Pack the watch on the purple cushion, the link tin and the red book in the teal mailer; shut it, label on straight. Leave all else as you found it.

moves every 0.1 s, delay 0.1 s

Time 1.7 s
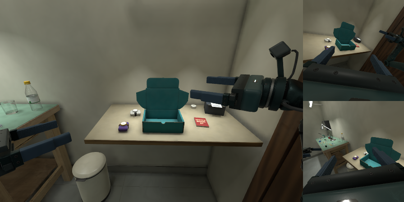C523 R531523334424507565564486576110e601589290 L442545313566507575575484436110e407611244 E482522

hold
R500498500 L500499500
R500494500e500495500 L500495500e500495500
R500489500e500489499 L500489500e500488500
R500484500e499484499 L500483500e500483499
R500479500e500479500 L500479500e500479501
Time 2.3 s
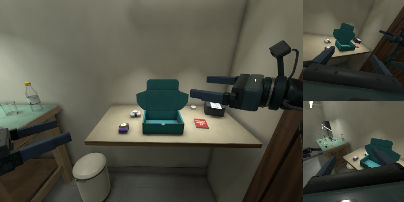C523 R531522334424507565564486576110e602589290 L442545313566507575575484436110e407611244 E482522

R500475500e502474502 L500474500e498476503
R500474500e503473502 L500473500e497475504
R500476500e501476501 L500477500e499477502
R500479500e500479500 L500480500e500479499
R500479500e499480500 L500479500e500479499
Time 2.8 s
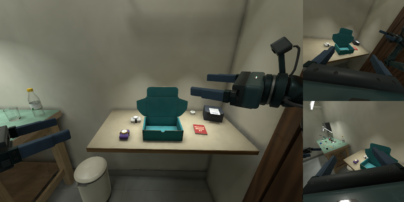C523 R531521334424507565564486576110e602588291 L442543313566507575575484436110e406610245 E482522

R500479500e499479500 L500478500e500478500
R500478500e500478500 L500478500e500478500
R500478500e501478500 L500478500e500479500
R500479500e500479500 L500480500e501480499
R500480500e500480500 L500480500e501480500
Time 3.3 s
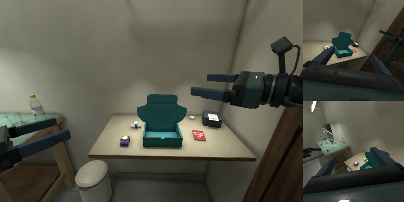C523 R531521334424507565564486576110e602587291 L442543313566507575575484436110e406610245 E482522

R500481500e499481500 L500480500e501480499
R500479500e500479500 L500478500e500478500
R500479500e500479500 L500479500e500479499
R500478500e500478500 L500479500e500479500
R500479500e500479500 L500480500e500479499
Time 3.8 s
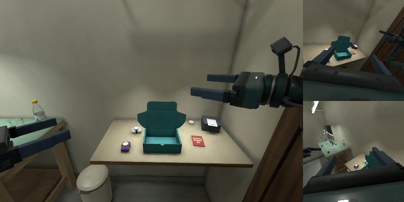C523 R531521334424507565564486576110e602588291 L442543313566507575575484436110e406610245 E482522

R500479500e500480500 L500479500e500479499
R500480500e499480500 L500479500e500479500
R500481500e499481499 L500481500e501480499
R500485500e497486497 L500485500e504484495
R500491500e497492497 L500491500e503489495
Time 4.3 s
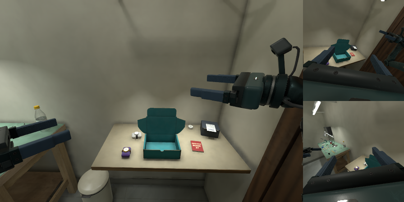C523 R531522334424507565564486576110e602588291 L442544313566507575575484436110e406611245 E482522

R500496500
hold
hold
hold
hold
B503500498
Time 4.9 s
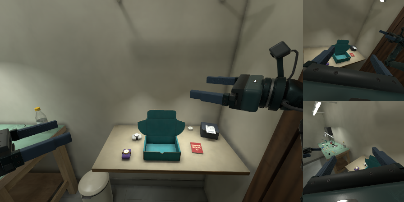C523 R531523334424507565564486576110e601589290 L442545313566507575575484436110e407611244 E482522

B511500494
B522501488
B533501483
B542501477
B551501472
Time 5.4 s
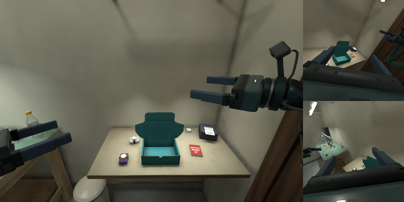C523 R531523334424507565564486576110e602589289 L442545313566507575575484436110e407611241 E482522

B558501468
B564501466
B567500464
B569500463
B568500463
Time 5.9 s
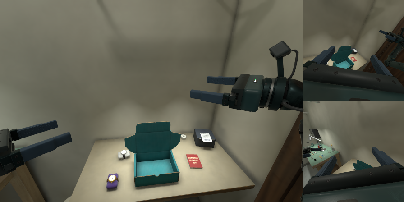C523 R531523334424507565564486576110e602588288 L442545313566507575575484436110e408611239 E482522

R500500500 B567501463
B563501465
B558501468
B551500473
B542500477
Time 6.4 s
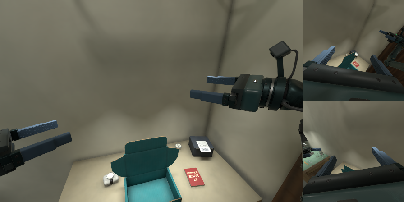C523 R531523334424507565564486576110e602588288 L442545313566507575575484436110e407610240 E482522

B533501482
B522501487
B511501494
hold
hold
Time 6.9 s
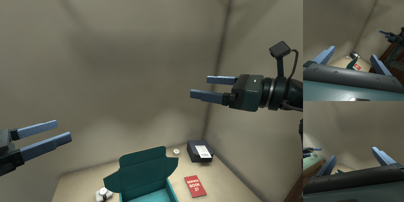C523 R531523334424507565564487576110e602588290 L442545313566507575575484436110e407610243 E482522

hold
hold
hold
E502510
E505535
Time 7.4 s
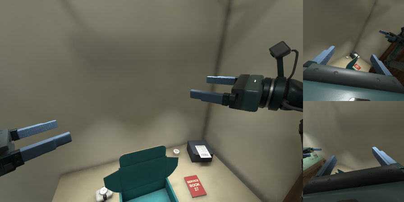C523 R531523334424507565564486576110e602588290 L442545313566507575575484436110e407610244 E482522

E510565
E513587
E514589
E510568
hold
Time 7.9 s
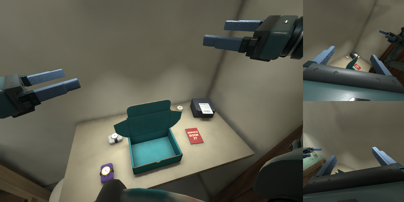C543 R537515334428507569568486572110e605581287 L447537319570507571571484432110e408603251 E485543

hold
hold
hold
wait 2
R500501500 L500501500500500500486
R501505501499499498500 L500504499499501502500
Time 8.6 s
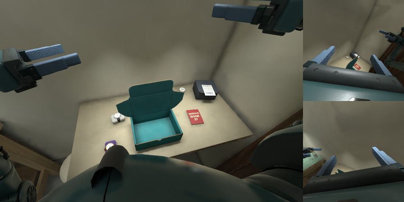C548 R538513335429507570569486571110e606579286 L448535321571507570570484431110e408601253 E486548

R502512501498497496500 L500509498498502504500
R504522502497496494500 L500517497497503506500
R506531504496494491500 L500525496496504508500
R508540505495492488500 L500532494495505511500
R510546505494491486500 L500536493494506514500
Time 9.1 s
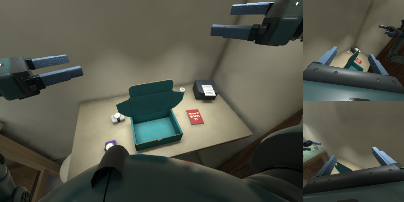C548 R540523336425518564562483577110e605582283 L448544319573518566568488428096e406601250 E486548

R510550505493491486500 L501538493493506515500e490499488
R510550505493491486500 L500538493493506514500e492499490
R510550505493490485500 L499539493493507514500e491499489
R511549505493490485500 L499539492493507514500e490497490
R511549505493491485500 L499539492493506514500e491496490
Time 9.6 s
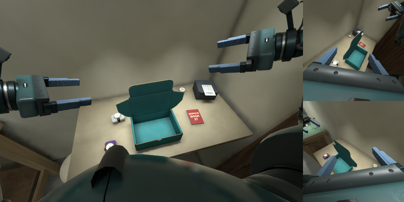C548 R546549339424545547542479588110e605587275 L448564315572544554561496421096e400601243 E486548

R512549505493491485500 L499538492493506515500e491496492
R512549505493490485500 L498538493493506515500
R512549505493490485500 L498538493493506514500
R513548504494491485500 L498538492493506514500
R513548504494491485500e505493502 L497537492493507514500
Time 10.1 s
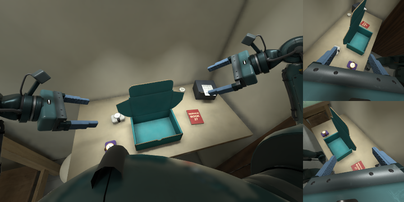C548 R552575342433569527520482596110e609585272 L447584311563568539552500415096e396599239 E486548

R513548504493490485500e504492506 L497537492493507514500
R513547505493490485500e503491509 L497537492493506514500
R513547505493491485500e501492510 L497537492493506515500
R513547505494491485500e499495511 L497537492493506515500e494494502
R513547505495492487500e496499511 L497537493494506513500e490492501
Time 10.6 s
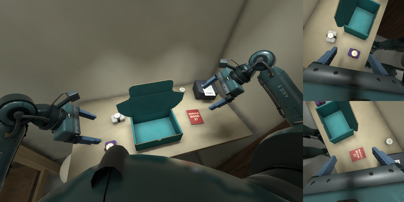C548 R559600345451587507500492600110e610581275 L446604307546586522541501409096e393597238 E486548

R513546506495493489500e494503509 L497537493495505511500e493495499
R511542505496495492500 L498534493496504508500
R510536505498496494500 L499530494497503506500
R507526504 L500522495
R504517502 L500515497
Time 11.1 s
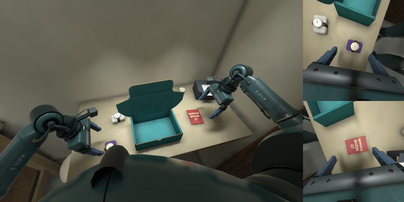C548 R565622348466594496488500599110e608582279 L445622303532594512534500406096e391596237 E486548

R502508501 L499508499
R501503500
hold
hold
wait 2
R496505503 L503506500500501500500
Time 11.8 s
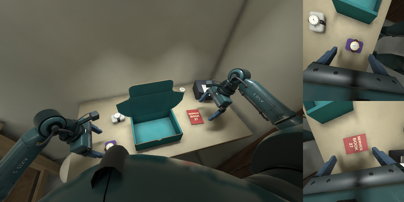C548 R566625348466594496489500599110e607583279 L445625303532594512534500406096e391596235 E486548

R492512505 L506515501500502500500
R488522504500501500500 L509526502499503500500
R487529502 L511532502500503500493
R488530500e487514499 L511531502500502500500
R490526499 L509526502500501500500
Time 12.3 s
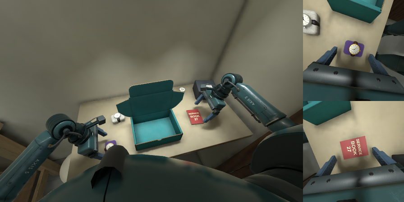C548 R562633350466594496490500599110e603586280 L448634303533594510530500405095e393598234 E486548

R493519499 L506517502500501500500
R496512500 L504511501e506505498
R498505500
hold
L500500500
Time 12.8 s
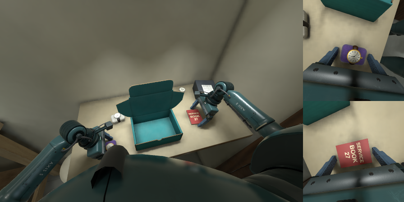C548 R559642350466594497490500599110e600590280 L451643304533594510529500404089e397601234 E486548

R500501500499500500479 L500500500500500500476
hold
hold
hold
hold
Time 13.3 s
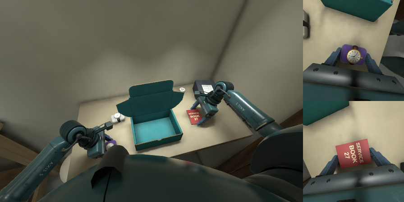C548 R559642350466594497490499599094e600590280 L451643304533594510529500404072e397601234 E486548

hold
R500500499499500500494 L500499500
R500496499 L500495500
R501490499 L499489500
R501477501 L499477500
R501468501 L499469499
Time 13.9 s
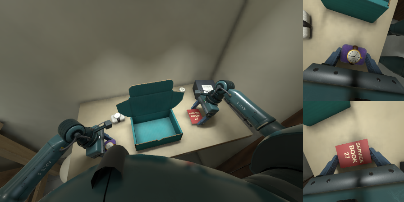C548 R559639350466594496490501600094e600589280 L451640304533594510529500404071e396601234 E486548

R500469501 L499470499
R500477501 L499477500
R500487501 L500487500
hold
R500499500
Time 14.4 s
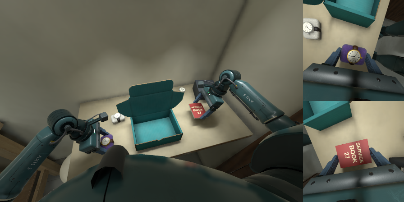C548 R559627350466594496490500599094e603585282 L451628304533594510529500404071e394598238 E486548

L500500500
R499500499
R494499496500499500500e498504498 L501499501500499500500
R488497491500498500500e498505496 L501498502
R478493483500496500500e498505495 L501496504500498500500
R468490476500495500500 L502495506500496500500
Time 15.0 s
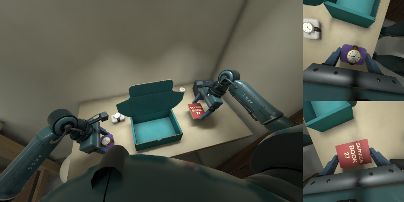C548 R556627348466594496489500599094e603586281 L451628304533594510530500405071e394598238 E486548

R460489471500494500500 L503495507500496500500
R457489469500494501500 L503494507500496500500
R455490471500495501500e486512502 L503494507500495500500
R453491474499495501500e479515507 L502494507501495500500
R449494479e473516512 L503494507501496500500
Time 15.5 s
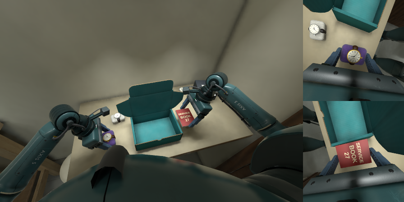C548 R536622334467594493479500598094e599590280 L452625308532594512537500407071e396599242 E486548

R447497484500498500500e468516514 L503493507500496500500
R446499487e468510518 L503494507500495500500
R446500489e469505520 L502494507500495500500
R450500490 L503494507500496500500
R455500491 L503495506500497500500
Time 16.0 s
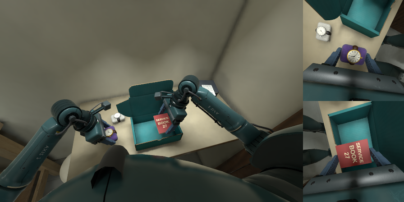C548 R509620325467594492476500597094e583596289 L454622311531594515545500411071e399599245 E486548

R466500493 L502497504500497500500
R478500495 L501497502
R490500498
hold
hold
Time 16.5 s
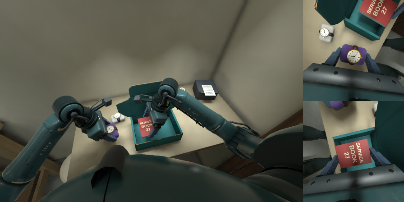C548 R493621322467594492476500597094e572599293 L454620313530594517548500412071e400599247 E486548

hold
R499504502
R498509504
R497519504
R497527504
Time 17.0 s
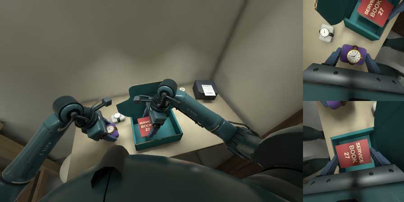C548 R493623324467594492476500597094e571599293 L455620313530594517548500412071e400599247 E486548

R498533502e499507490
R500534500e500508488 L500500501
R500529499e501506490
R501522500e501504493
R500514500
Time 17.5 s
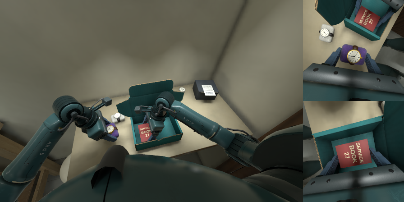C548 R492639324466594492476500597094e571602288 L454620313530594516548500412071e400599247 E486548

R500508499500500500510
R500503500500500500507
hold
hold
R501501500
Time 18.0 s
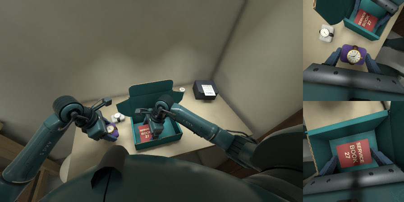C548 R492642324466594492476500597101e571602287 L455620313530594517548500412071e400599248 E486548

R501497500
R501491500
R501480501
R502471501
R505464502500501500500
R509462503500503500465 L503500501
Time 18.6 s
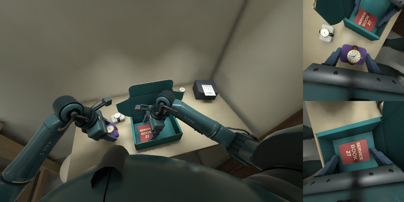C548 R492634324466594492476500597101e572601289 L455620313530594517548500412071e400599247 E486548

R518469506500507500500e509494503 L511500503e510504505
R526479508500511500500 L521500506
R534490510499515500500 L534501510e518500521
R539496512500518500500 L543501513e520496529
R541500513500519500500 L549501515
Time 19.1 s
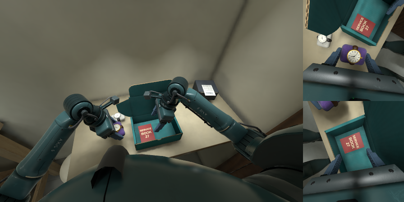C548 R503621328465594497492500600072e579598289 L463621316530594516548500412071e406600253 E486548

R541500512500520500500 L551501516
R542500512500520500500 L548505515
R542500512500519500500e525493479 L541510513
R542500513500519500500e522494479 L528520509
R542500512500520500500e521493480 L517527505
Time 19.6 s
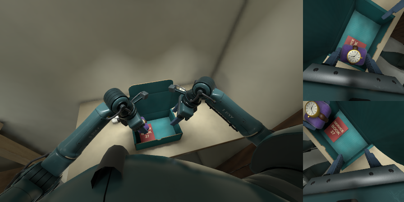C548 R525620334466594510527500596066e595594279 L488623323530594516548500412071e422599266 E486548

R542500512500520499500e520492481 L507532502
R542500512501519499500e518491482 L502529501
R542500513501519500500e515492483 L500523500
R540500514500520500500e511494486 L499515499
R532500518500520500500e504498495 L499508499
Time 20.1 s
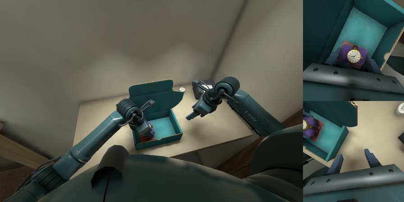C548 R547620340471593522559499581066e605590269 L493638325530594516548500412071e425601263 E486548

R523501524500519500500e497502504 L500504500500499500510
R510501531500519500500e487506517
R501501537500519499500e480508526
R494501541500519499500
R493501542500519500500 L499500500
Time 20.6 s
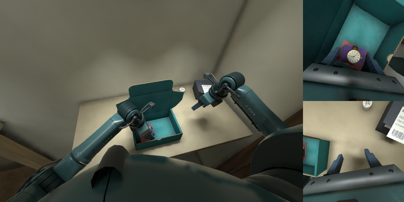C548 R557620355480593531583500555066e601592274 L492640325530594517549500413081e425602262 E486548

R492501542501519500500
R492501542501519500500
R492503543501518499500
R492505543501516499500
R491508541501512500500e474490530
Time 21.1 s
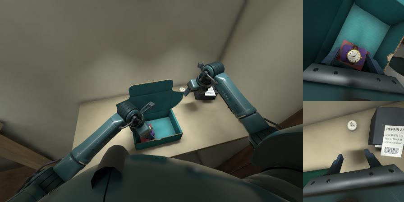C548 R554621377491593536597500523066e587593291 L492640325530594517549500413081e425602262 E486548

R492509538500507500500e483483528
R495508529500503500500e491483522
R497506520501501500500e493489514
R498504509
hold
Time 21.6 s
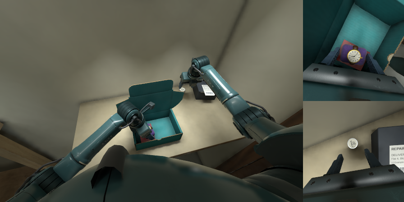C548 R550624394496593537599500510066e578586304 L492640325530594517549500413081e425602262 E486548

R500500500
hold
R500501501 L500499500
R500506503 L500495500
R499513506 L500489500
R498521511 L499479500
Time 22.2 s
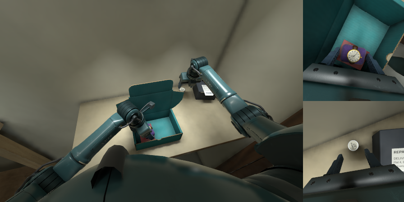C548 R550626396496593537599500510066e577586305 L492639325530594517549500413081e425602263 E486548

R497527513500500500493 L497469499
R498527512 L494462498e497494508
R498523510 L490461498500500500460e492490510
R499516507e493495506 L489470497500501500460e488489509
R499509504e499495505 L489481498500500500460e486490508
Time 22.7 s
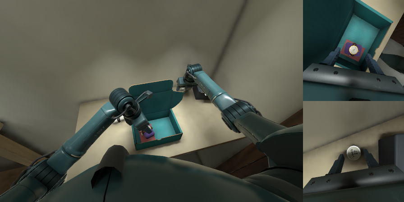C548 R549639402496593537599500510059e569585308 L489621324530594517549500413073e423599267 E486548

R501504502 L494491498499500500460e491494504
L498497499500500500460
R500500500
R500501499500500500477
hold
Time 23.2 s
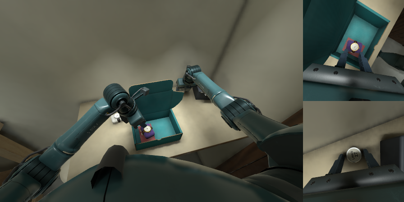C548 R549641403496593537599500510057e569583310 L487618324530594517549500413028e419596268 E486548

hold
hold
R500499500
R500497500
R500493500500500500494
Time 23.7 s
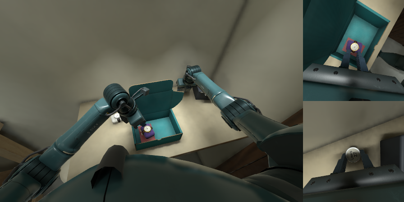C548 R549641403496593537599500510041e569583309 L487618324530594517549500413020e419596268 E486548

R500487500
R500480500
R500475500
R500473500
R500478500
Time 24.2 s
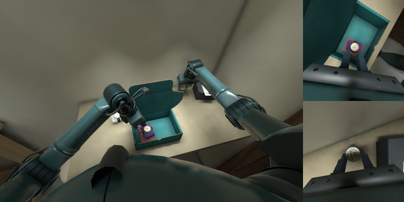C548 R549631403496593537599500510041e572582310 L487618324530594517549500413020e419596268 E486548

R500485500
R500493500
R500497501
hold
R500500500
R500500499 L499499500
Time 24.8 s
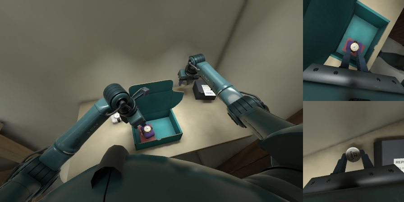C548 R549626403496593537599500510041e573580310 L487618324530594517549500413020e419596268 E486548

R501499493500497500500 L496496499
R503498486500494500500 L491491498500501498500
R505498475500491500500 L485485496502502495500
R506497464500487501500 L481481495503503491500
R508496455500483501500e538510468 L480478494505504488500
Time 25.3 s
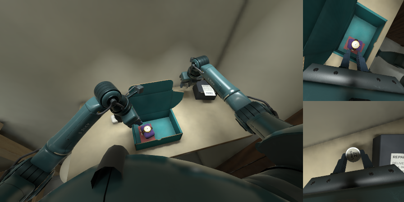C548 R550625395492593537598500520041e579582306 L482613322535592518547500412020e416595267 E486548

R509495451499481500500 L480477494506505485500
R509494449499481500500 L480476495506506483500
R509494449499481501500 L481476495506506483500
R509495449500481501500 L483475498507506483500
R509495449500480501500 L485475502507506483500e491504483
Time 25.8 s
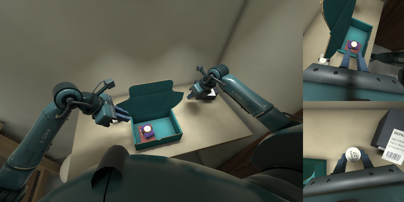C548 R555622369481593532586500552041e600583288 L472601320561576523538497407020e403597256 E486548

R509495449500480501500 L488475509506506483500
R507495451499481500500 L492475516506506483500
R498495456499481500500e522476477 L496477522506506484500
R486496463500481501500 L500480526506505486500
R471498472500481501500 L504485527504503489500
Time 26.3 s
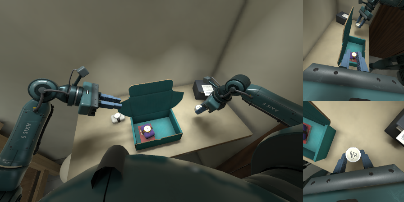C548 R556620343471593523562500579041e617571272 L467588327583551522527499404020e401597253 E486548

R459499479499481500500 L506490525503502493500
R451500484500481500500 L506496519
R448500486500483501500 L504499513
R448500486500487501500 L503500506500500500500
R448500486500491500500
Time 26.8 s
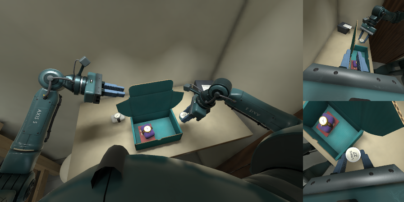C548 R533620333465593513534500594041e611579277 L470584337588543522524500403020e406595261 E486548

R451501487500495500500
R456501489
R468500492
R479500494e482512505
R490500497
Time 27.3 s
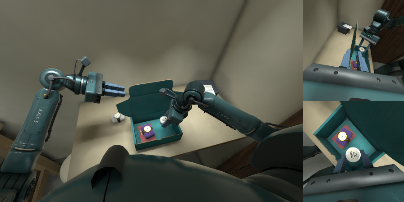C548 R511620328464593510528500596041e595590286 L470584337588543522524500403020e406595261 E486548

hold
hold
hold
R500505500
R500511500
R499521500
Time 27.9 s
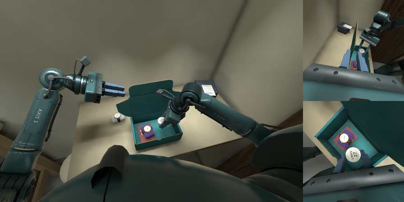C548 R510622327464593510528500596041e592592286 L470584337588543522524500403020e406595261 E486548

R499528500
R500532499
R501531499
R500526499
R500519500
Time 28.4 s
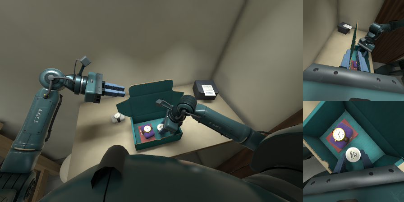C548 R510636327464593510528500596041e592595282 L470584337588543522524500403020e406595261 E486548

R500511500
R500506500500500500510
hold
hold
hold
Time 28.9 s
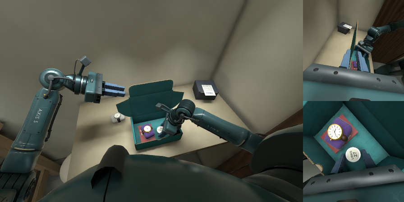C548 R509641327464593510528500596051e592596280 L470584337588543522524500403020e406595261 E486548

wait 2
R500496500
R500490500
R501480501
R503471501
R507464503
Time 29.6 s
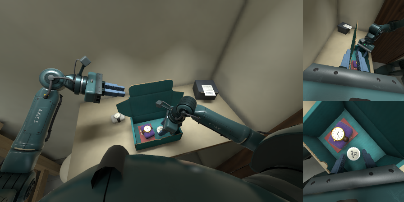C548 R510635327464593510528500596051e592595282 L470584337588543522524500403020e406595261 E486548

R512461505e508489508
R520466507500498502500
R528473508500497505500
R535481510500494509500 L500500500
R537485511500492513500
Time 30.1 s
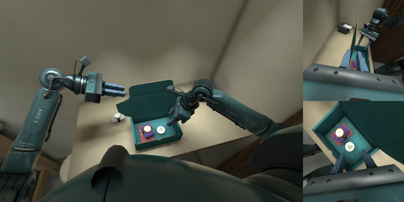C548 R520618330459591509525501597051e600587284 L470584337588543522524500403020e406595261 E486548

R538487511500491515500
R537487511500490516500e524479479
R535487512500490516500e515488483
R532488513500490517500
R523489518501490517500
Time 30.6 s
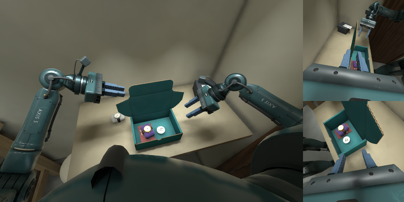C548 R539610336435576500506505600051e614575273 L470584337588543522524500403020e406595261 E486548

R512490524501489517500
R500492531501489516500
R491494535500489516500
R486495537500490515500
R484496537501491513500
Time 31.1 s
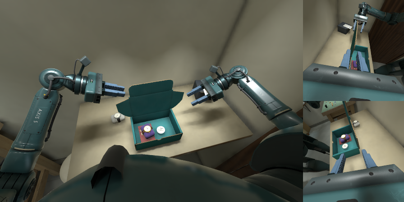C548 R542606351416553485485503599051e605582283 L470584337588543522524500403020e406595261 E486548

R480497532501494509500
R477499525500496506500
R480500515
R484501508
R492501503
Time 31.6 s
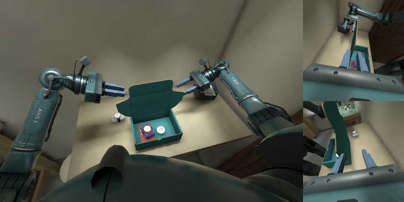C548 R532604364412542478476500597051e588583301 L470584337588543522524500403020e406595261 E486548

R497501501
hold
hold
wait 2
L504501501
L508503502
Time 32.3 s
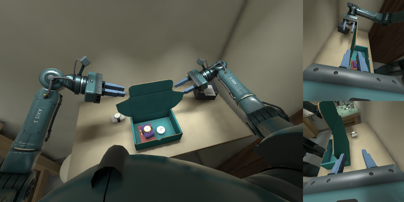C548 R530605365412542478476500597051e586583302 L470584337588543522524500403020e406595261 E486548

R500501499 L515506504
R500501498 L520509505500500500496
L522509506
R499500498 L521508506500500500496e515504504
R499501498 L517506504
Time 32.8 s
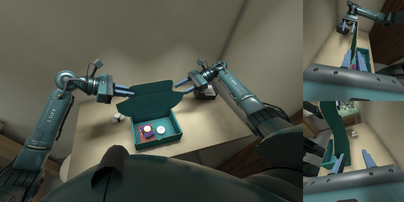C548 R530605364412542479476500597051e587583301 L479588340588543522524500403012e411596263 E486548

R499501498 L512505502500500500497
R499501498 L506503501
R499501498 L502501501500500499497
R500501497
R500500494 L500500500500500500500
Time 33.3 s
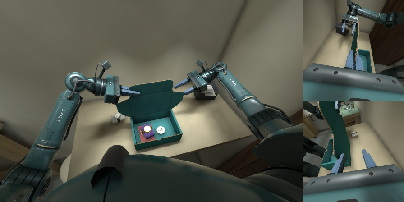C548 R530605363412542478476500597051e587584300 L483590341588542522524500403003e415597264 E486548

R500500489 L500500500
R500500485
R498500481
R495500480
R490500480
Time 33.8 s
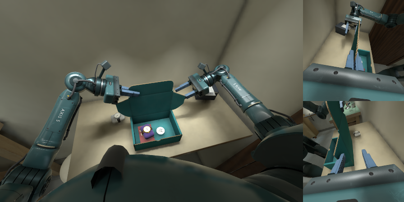C548 R529605356412543479477500597051e592586295 L483590341588542521523500403003e414597264 E486548

R487500482
R483500485
R481500489500500501496
R479499493
R479499495500500500496e491508500
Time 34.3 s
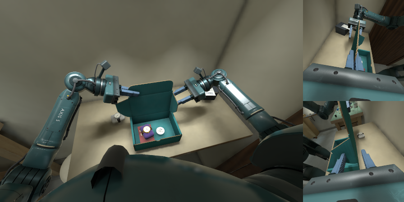C548 R522606348412542478476500597047e594589289 L483590341588542521523500403003e414597264 E486548

R478499496
R479499497500500500496
R481498498
R484499498500500500496
R488499498
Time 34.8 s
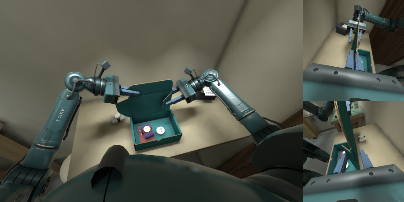C548 R512605346412542478475500597036e590591290 L483589341588542522524500403002e414597264 E486548

R493499499500501500496
R497500500
R499501501500500500496
hold
R500500501500500500496
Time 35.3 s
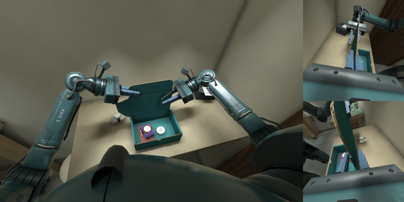C548 R509605346412542478476500597028e589592290 L483589341588542522524500403002e414597264 E486548

hold
R500500500500501500496
hold
R500500500500500500496
R500500501
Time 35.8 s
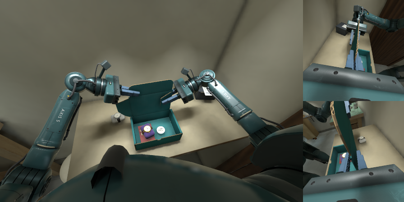C548 R509605346412542478476500597017e589592290 L483589341588542522524500403002e414597264 E486548

R500500501500500500496
hold
R500500500500500500497
hold
R500500500500500500497
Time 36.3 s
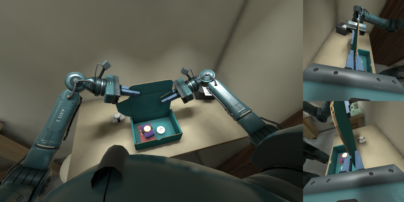C548 R509605346412542478476500597010e588592290 L483589341588542522524500403002e414597264 E486548

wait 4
L500500499
hold
hold
L500500499500500500518
hold
hold
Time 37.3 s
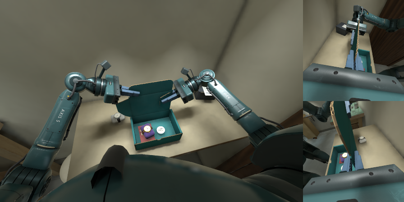C548 R509605346412542478475500597009e588592290 L483589341588542522524500403005e414597264 E486548

hold
hold
hold
L497501500
L491503498
L482508495
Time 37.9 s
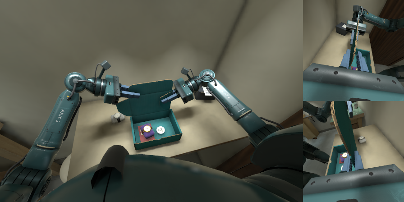C548 R509605346412542478476500597009e588592290 L483590341588542522524500403020e414597264 E486548

L473512493
L467516492
L467517492
L472518491
L478517490e493505483
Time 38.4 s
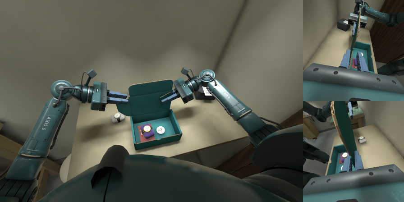C548 R509605346412542478476500597009e588592290 L469596337588542522524500403020e407599256 E486548

L488513487
L500507482
L510503480
L518501481
R500500501501501501500 L523501486
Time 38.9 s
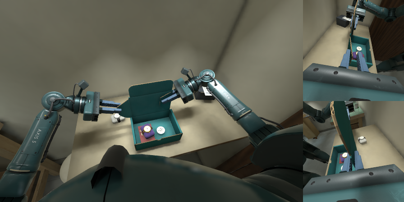C548 R509605346412542477475500597009e588592290 L465601330588542523525500403021e404602247 E486548

R500500499502502501500 L526501493
R500500496506502502500 L524502497499500500496
R501501492511501503500 L521503497499498501500
R501502488515500504500 L515505495499495502500
R502503486517501504500 L509507490499494503496
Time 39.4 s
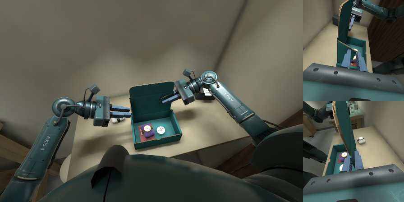C548 R510605344411542482476491597009e591593287 L475602325587543523526500403017e408604245 E486548

R503504485518501504500 L505509487499493503500e503507482
R503505485519500505500 L504510487498493504497
R503507486519500505500 L504511489498492504500
R503508487518500504500 L504513490498492504497
R503509487518500504500 L503513490499492503500
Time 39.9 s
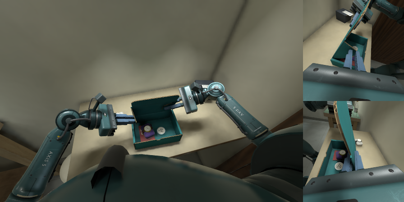C548 R512607338408538496479458588009e596596273 L478607319580550533538499408009e409607237 E486548

R503510487518500504500 L503513491499492503497
R503511488518500504500 L503514491498492504500
R502511489517499504500 L502515492498493504500
R502510491514499503500 L498511493498493504500
R501508493510500502500 L491502494498493504500
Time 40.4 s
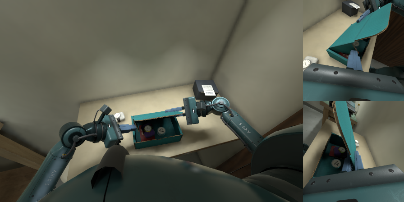C548 R513611332405530507483430570009e597600259 L479615314571556542551500414000e410609228 E486548

R501507495507500501500 L486487494497493504500
R500505497504499501500 L485471493496494504500
R500504498502499501500 L490459495496495505500e499497522
R500503499501500500500 L500454496496495505500e506497537
L515460499496494505500e516498547
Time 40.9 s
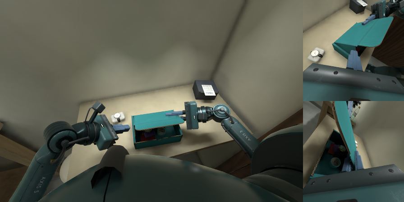C548 R514613330404526510485421560009e595602254 L474605311562564546560499420000e409608229 E486548

L529472502495494505500e527498550
L541484506495495505500e535496548
L549493508496495505500e529488549
L553498508496495505500e521480550
L553500507496495505500e519474551
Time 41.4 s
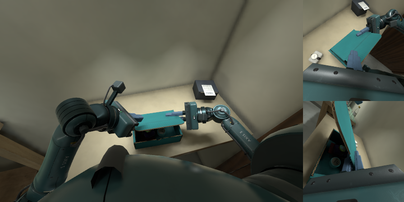C548 R513613330404526511486421559009e595602254 L490592312551573546568499427000e422606254 E486548

L550505504496495504500e519474544
L544512500496496504500e518478533
R500503499500500500500 L533518495497497503500e511484520
R500503499501500500500 L521521490e501491509
R500503499501500500500 L510524488e492497502
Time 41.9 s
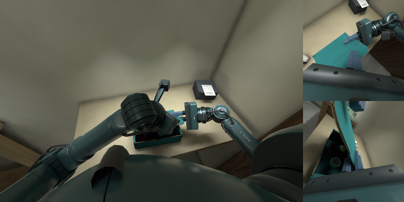C548 R513613329404525511486421559009e595602253 L514596313540580545574501433000e431594274 E486548

R500503499501500500500 L504525490e487498500
R500502499501500501500 L502527495e487499498
R500501499501500501500 L500529500499500500500
R500500500502500501500 L498529505
R500500499502500501500 L496528511
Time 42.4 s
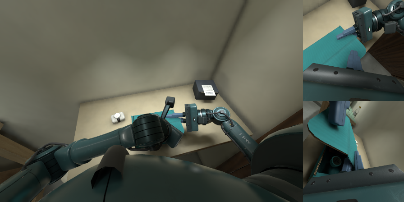C548 R514615329404525512486418556009e594602252 L517608309541579545574500433000e426593274 E486548

R500500498501500502500 L495523514
R500500497 L495517513
R500500497500499501500 L496512510
R500499498
hold
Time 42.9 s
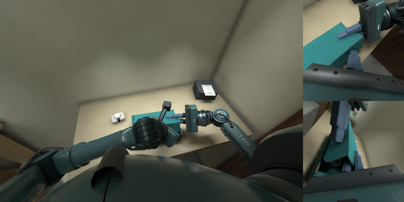C548 R514616329404524514487416552009e593603251 L516616314541579545574500432000e424594272 E486548

hold
R500499497500499502500 L497508504499500501500
R500501496502499502500 L497511503499502501500
R500503495506499502500 L498514502499502501500
R500505494508499503500 L498516502499502501500
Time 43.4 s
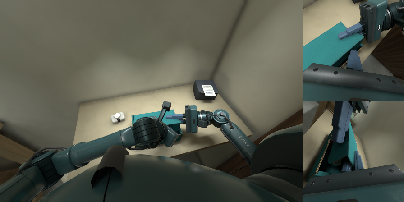C548 R514616329404523514487414549009e593603250 L516617314542579544572500431000e423594272 E486548

R500506493508499503500 L498515502
R500506493508499503500 L498513501
R500506493507499502500 L499506498500500501500
R500505494504499502500 L499499495
R501504496502499501500 L498488494
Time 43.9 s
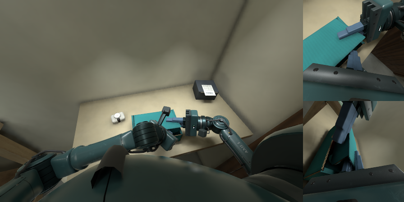C548 R514619327403516518491406534009e589605245 L516622312543580542571499429000e422596270 E486548

L497478497
L493473504
L490476509
L486486516
L485496519
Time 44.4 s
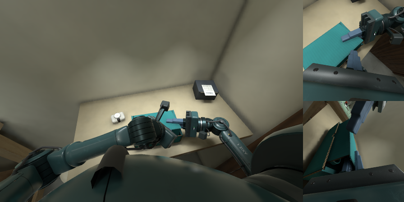C548 R514619326403514518492405532009e588606244 L514613312543580543571500429000e421593273 E486548

L487505516
L492509509
L496510504
R500503499499500499511 L498507501
hold
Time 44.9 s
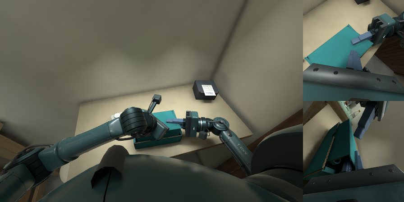C548 R514619326403514517492405532009e588606244 L508614318543580542571500429000e417592272 E486548

hold
L500500500
L500501500
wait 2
R501500500 L500502500
R503500500 L500503500
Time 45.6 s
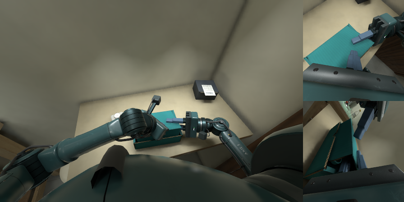C548 R514620326403515517491406532020e588606244 L508615318543580543571500429000e416592272 E486548

R508499499 L500504499
R513498498e503498496 L500505499
R520496497e505496494 L500505499
R526495496 L500504499
R530495495 L500506498
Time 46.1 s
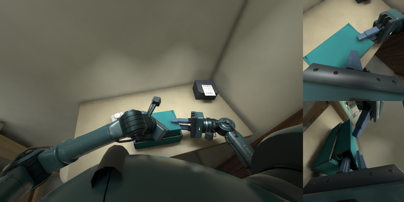C548 R521619325403515517491406532020e590605242 L508616318543579543571500429000e416592271 E486548

R532494496500501500528 L499509496
R533493498500503499500 L499513495
R534492503500507498500 L499514495
R533494512500512497500 L500514496
R533496520500515497500 L500513497
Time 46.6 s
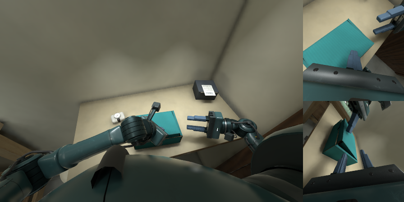C548 R538616325405517524491406533045e596600237 L508622316543580543571500429000e415594269 E486548

R532499527501517496500 L500511498
R531501531500518496500 L500509499
R531502532500518495500 L500506500
R531501532500518495500 L500505500
R532502531501518495500
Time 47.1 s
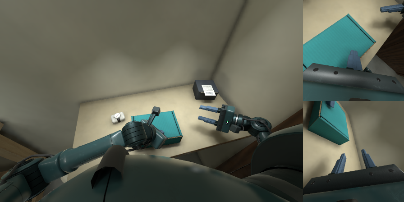C548 R555615340418524552495406535048e597598235 L508626315543580543571500429000e415596267 E486548

R532502531501518495500
R532501531500518495500
R532501531500518496500
R532503529500518495500
R532506527500517495500
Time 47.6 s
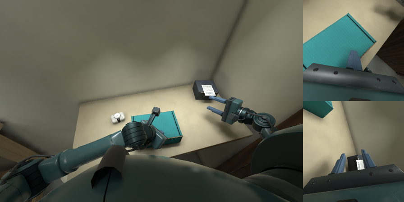C548 R572616356441529576499406535048e598598238 L508627315543580543571500429000e415596266 E486548

R532509523500516496500
R531511519501514496500
R524510514501509497500
R516508509500505499500
R508504504
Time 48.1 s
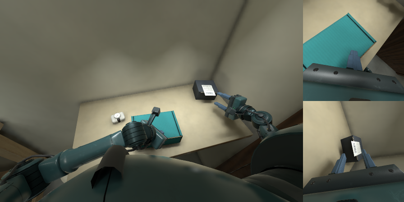C548 R586620367462531587501406534048e599599243 L508627315543580543571500429000e415596266 E486548

hold
hold
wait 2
R498501503 L500496500
R496501507 L500492502500500501500
R493500513 L498486509499502502500
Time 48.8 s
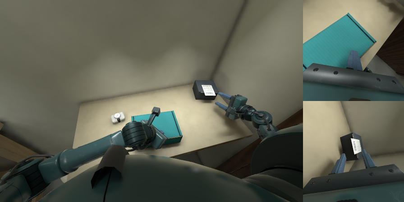C548 R587621368463531588502406534048e598599244 L508626315543580543571500429000e415596266 E486548

R491501518500499500500 L495483518497504503500
R490502519 L491483531495506506500
R491502518500499500497 L489485540494508508500
R493503515 L487486543493509509500
R494503512 L488488541493509508500
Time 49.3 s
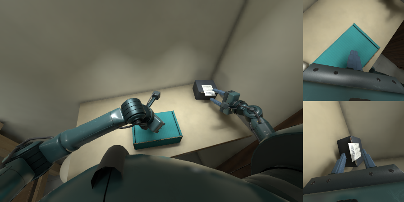C548 R583621376462531587502406534047e598600252 L505618327539586534565501424000e417586277 E486548

R496503508 L490491532495507506500
R497502505 L494494521497504504500
L496497511
hold
hold
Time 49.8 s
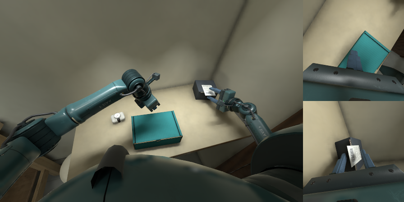C548 R581622380462531587501406534045e596600256 L500614342534591523556500417000e422576286 E486548

R500500500500500500460
R500500500500500500460
R500500500500500500460
hold
hold
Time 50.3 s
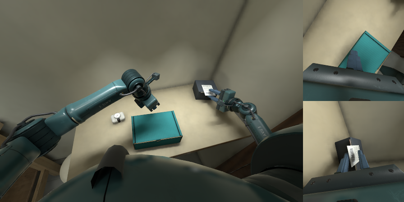C548 R581622380462531587501406534023e596600256 L500614342534591523556500417000e422576286 E486548

hold
hold
hold
R500500500
R500499499
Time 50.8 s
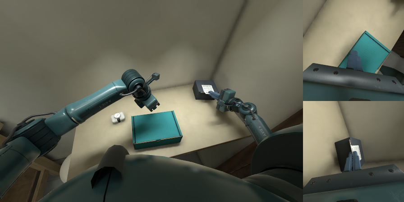C548 R581622380462531587501406534000e596600256 L500614342534591523556500417000e422576286 E486548

R500496498
R499489495 L500500500500501500500
R497483492
R495478491
R494477491e509494491
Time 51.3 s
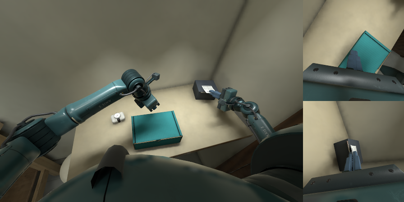C548 R580618378462531587501406534000e599599254 L500614342534591523556500417000e422576286 E486548

R495480493
R496487496
R499493498
hold
R500500500
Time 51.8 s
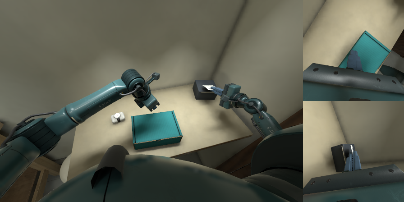C548 R578610375462531587501406534000e602596251 L500614342534591523556500417000e422576286 E486548

hold
hold
B499503496
B499510490
B499517482
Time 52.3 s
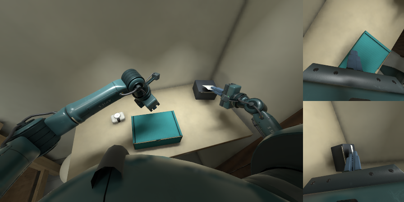C548 R578610375462531587501406534000e602596251 L500614342534591523556500417000e421576286 E486548

B499523476
B499528470
B499532466
B499535463
B499536462
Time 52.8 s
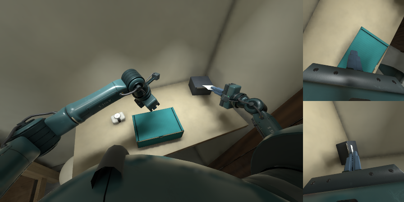C548 R578610375462531587501406534000e602596251 L500614342534591523556500417000e421576286 E486548

B499534463
B499531466
B499528470
B500524475
B500517482
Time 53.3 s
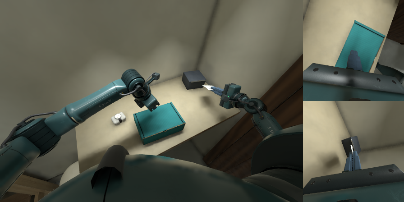C548 R578610375462531587501406534000e602596251 L500614342534591523556500417000e422576286 E486548

B500510489
hold
hold
hold
hold
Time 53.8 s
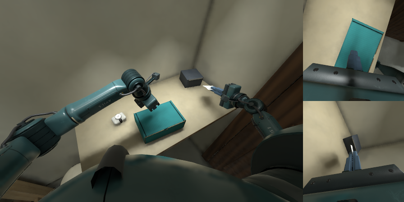C548 R578610375462531587501406534000e602596251 L500614342534591523556500417000e422576286 E486548

hold
R493500495500499500500
R484500490500497500500
R471501482500494500500
R461502475500492500500
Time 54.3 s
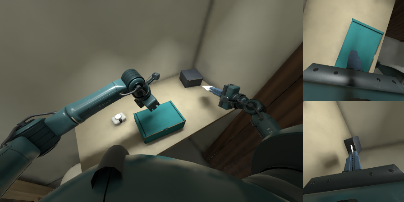C548 R575610373460531586501406534000e602596250 L500614342534591523556500417000e421576286 E486548

R454502470500491500500
R451501469500491500500
R450501469500490500500e490506483
R450501469500490500500
R451501469500490500500
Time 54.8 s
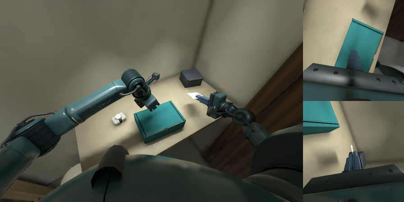C548 R552611358447532579495406534000e599598241 L500614342534591523556500417000e422576286 E486548

R450502468500490501500 L500500502500499500500
R451502468500490501500 L502500508500495500500
R451502468500490500500 L503501513500492500500
R452505470500490500500 L504506513500491500500
R455508473500491500500 L505511510500491500500
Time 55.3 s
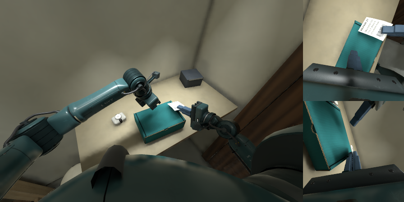C548 R526612341434531569489406532000e593602234 L501614345532591525561500421000e424576287 E486548

R466513480500493500500 L505518503500494500500
R477517487500495500500e492505498 L505521496501497500500
R488518494 L504521494
R496515498 L502518495
R500510500 L501512498
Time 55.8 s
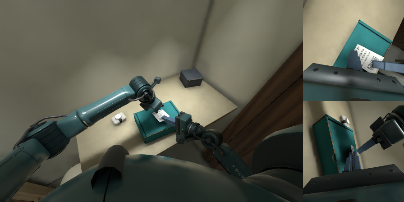C548 R510619332427531561486406531000e587604232 L503623346530591528568500427000e427579286 E486548

L500509499
R500501500 L500505500
hold
L499504500499500500500
hold
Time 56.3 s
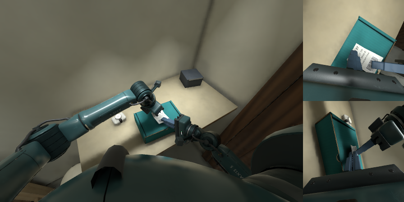C548 R510622332427531561486406531000e588604233 L504627345530591528568500426000e427581285 E486548

hold
R501500500
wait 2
R501500500500500500510
R501500500500500500509
hold
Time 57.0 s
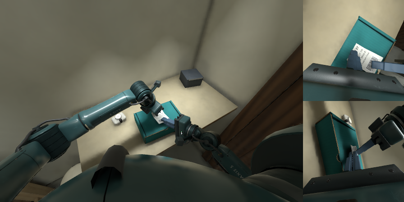C548 R510622332427531561486406531001e588604233 L504627345530591528568500426000e427581285 E486548

hold
R502499499
R504498497
R507497495
R511496493
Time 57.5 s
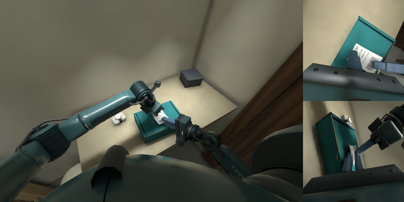C548 R511621331427531561486406531008e589603232 L504627345530591528568500426000e427581285 E486548

R517494494 L500502500
R523492498 L500501500
R527490503 L500498498
R528487507 L502493495
R527483512500500500540 L504492490
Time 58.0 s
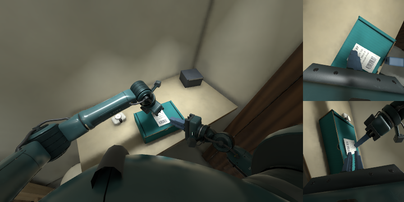C548 R520618329427531561486406531008e600596231 L504626345530591527568500426000e427581285 E486548

R525479517500500500540 L508496484
R523477520500500500540e513489513 L507504483
R521477520500500500540 L505508490
R516481516500501500532 L502509496
R509489510 L501508499
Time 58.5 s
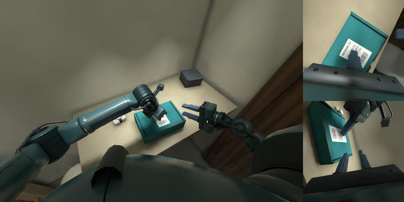C548 R533607337427532561485406531037e609588238 L506626339530591528568500427000e427582284 E486548

R504495504
R501499502 L500504500
L500500499
L501495497
L503492492
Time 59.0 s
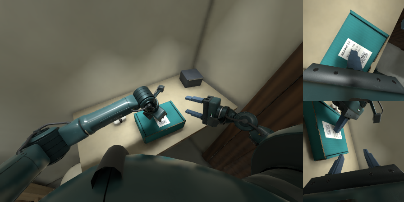C548 R535604340428532561486406531060e611587239 L507627338530591528568500427000e427582283 E486548

L507493485
L508500484
L506506488
L503509493
L501509497
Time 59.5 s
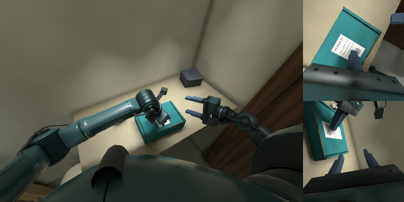C548 R535604340428532561486406531060e611587239 L509626332530591528568500427000e427584283 E486548

L500506500
hold
hold
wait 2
R501501501
hold
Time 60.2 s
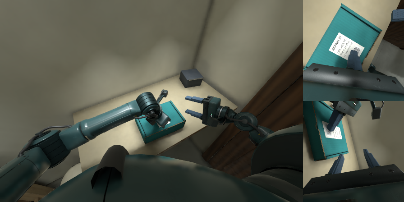C548 R535604340428532561486406531060e611587240 L510627332530591528568500426000e427584282 E486548

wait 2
L500500500
L499494500
L496484498
L490476496500500500540
L480474492500500500540
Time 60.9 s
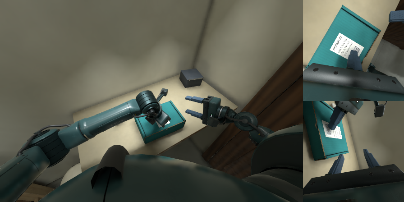C548 R536604340428532561486406531060e610587239 L509624331530591527568500426000e426583283 E486548

L472475488500500500540
L467477485500500500540e469497491
L467478484500500500538
L474484487
L483489492
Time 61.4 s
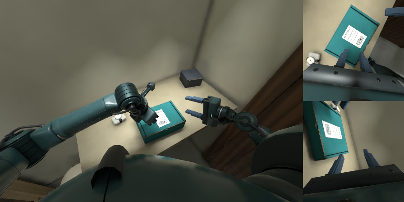C548 R536604340427532561486406531060e611587239 L495611325530591528568500427040e412581280 E486548

L492495497
hold
hold
L500500500
hold
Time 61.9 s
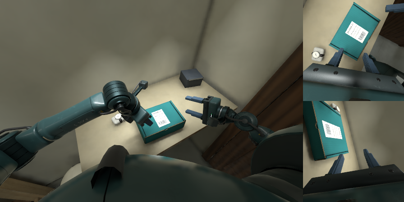C548 R536604340428532561486406531060e610587239 L490608323530591528568500426060e408579278 E486548

hold
hold
hold
hold
hold
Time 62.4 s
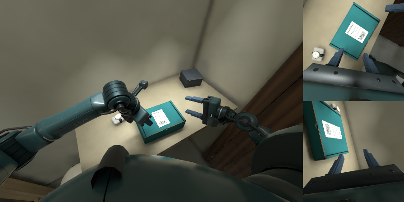C548 R536604340428532561486406531060e610587239 L490608323530591528568500426060e408579279 E486548

done
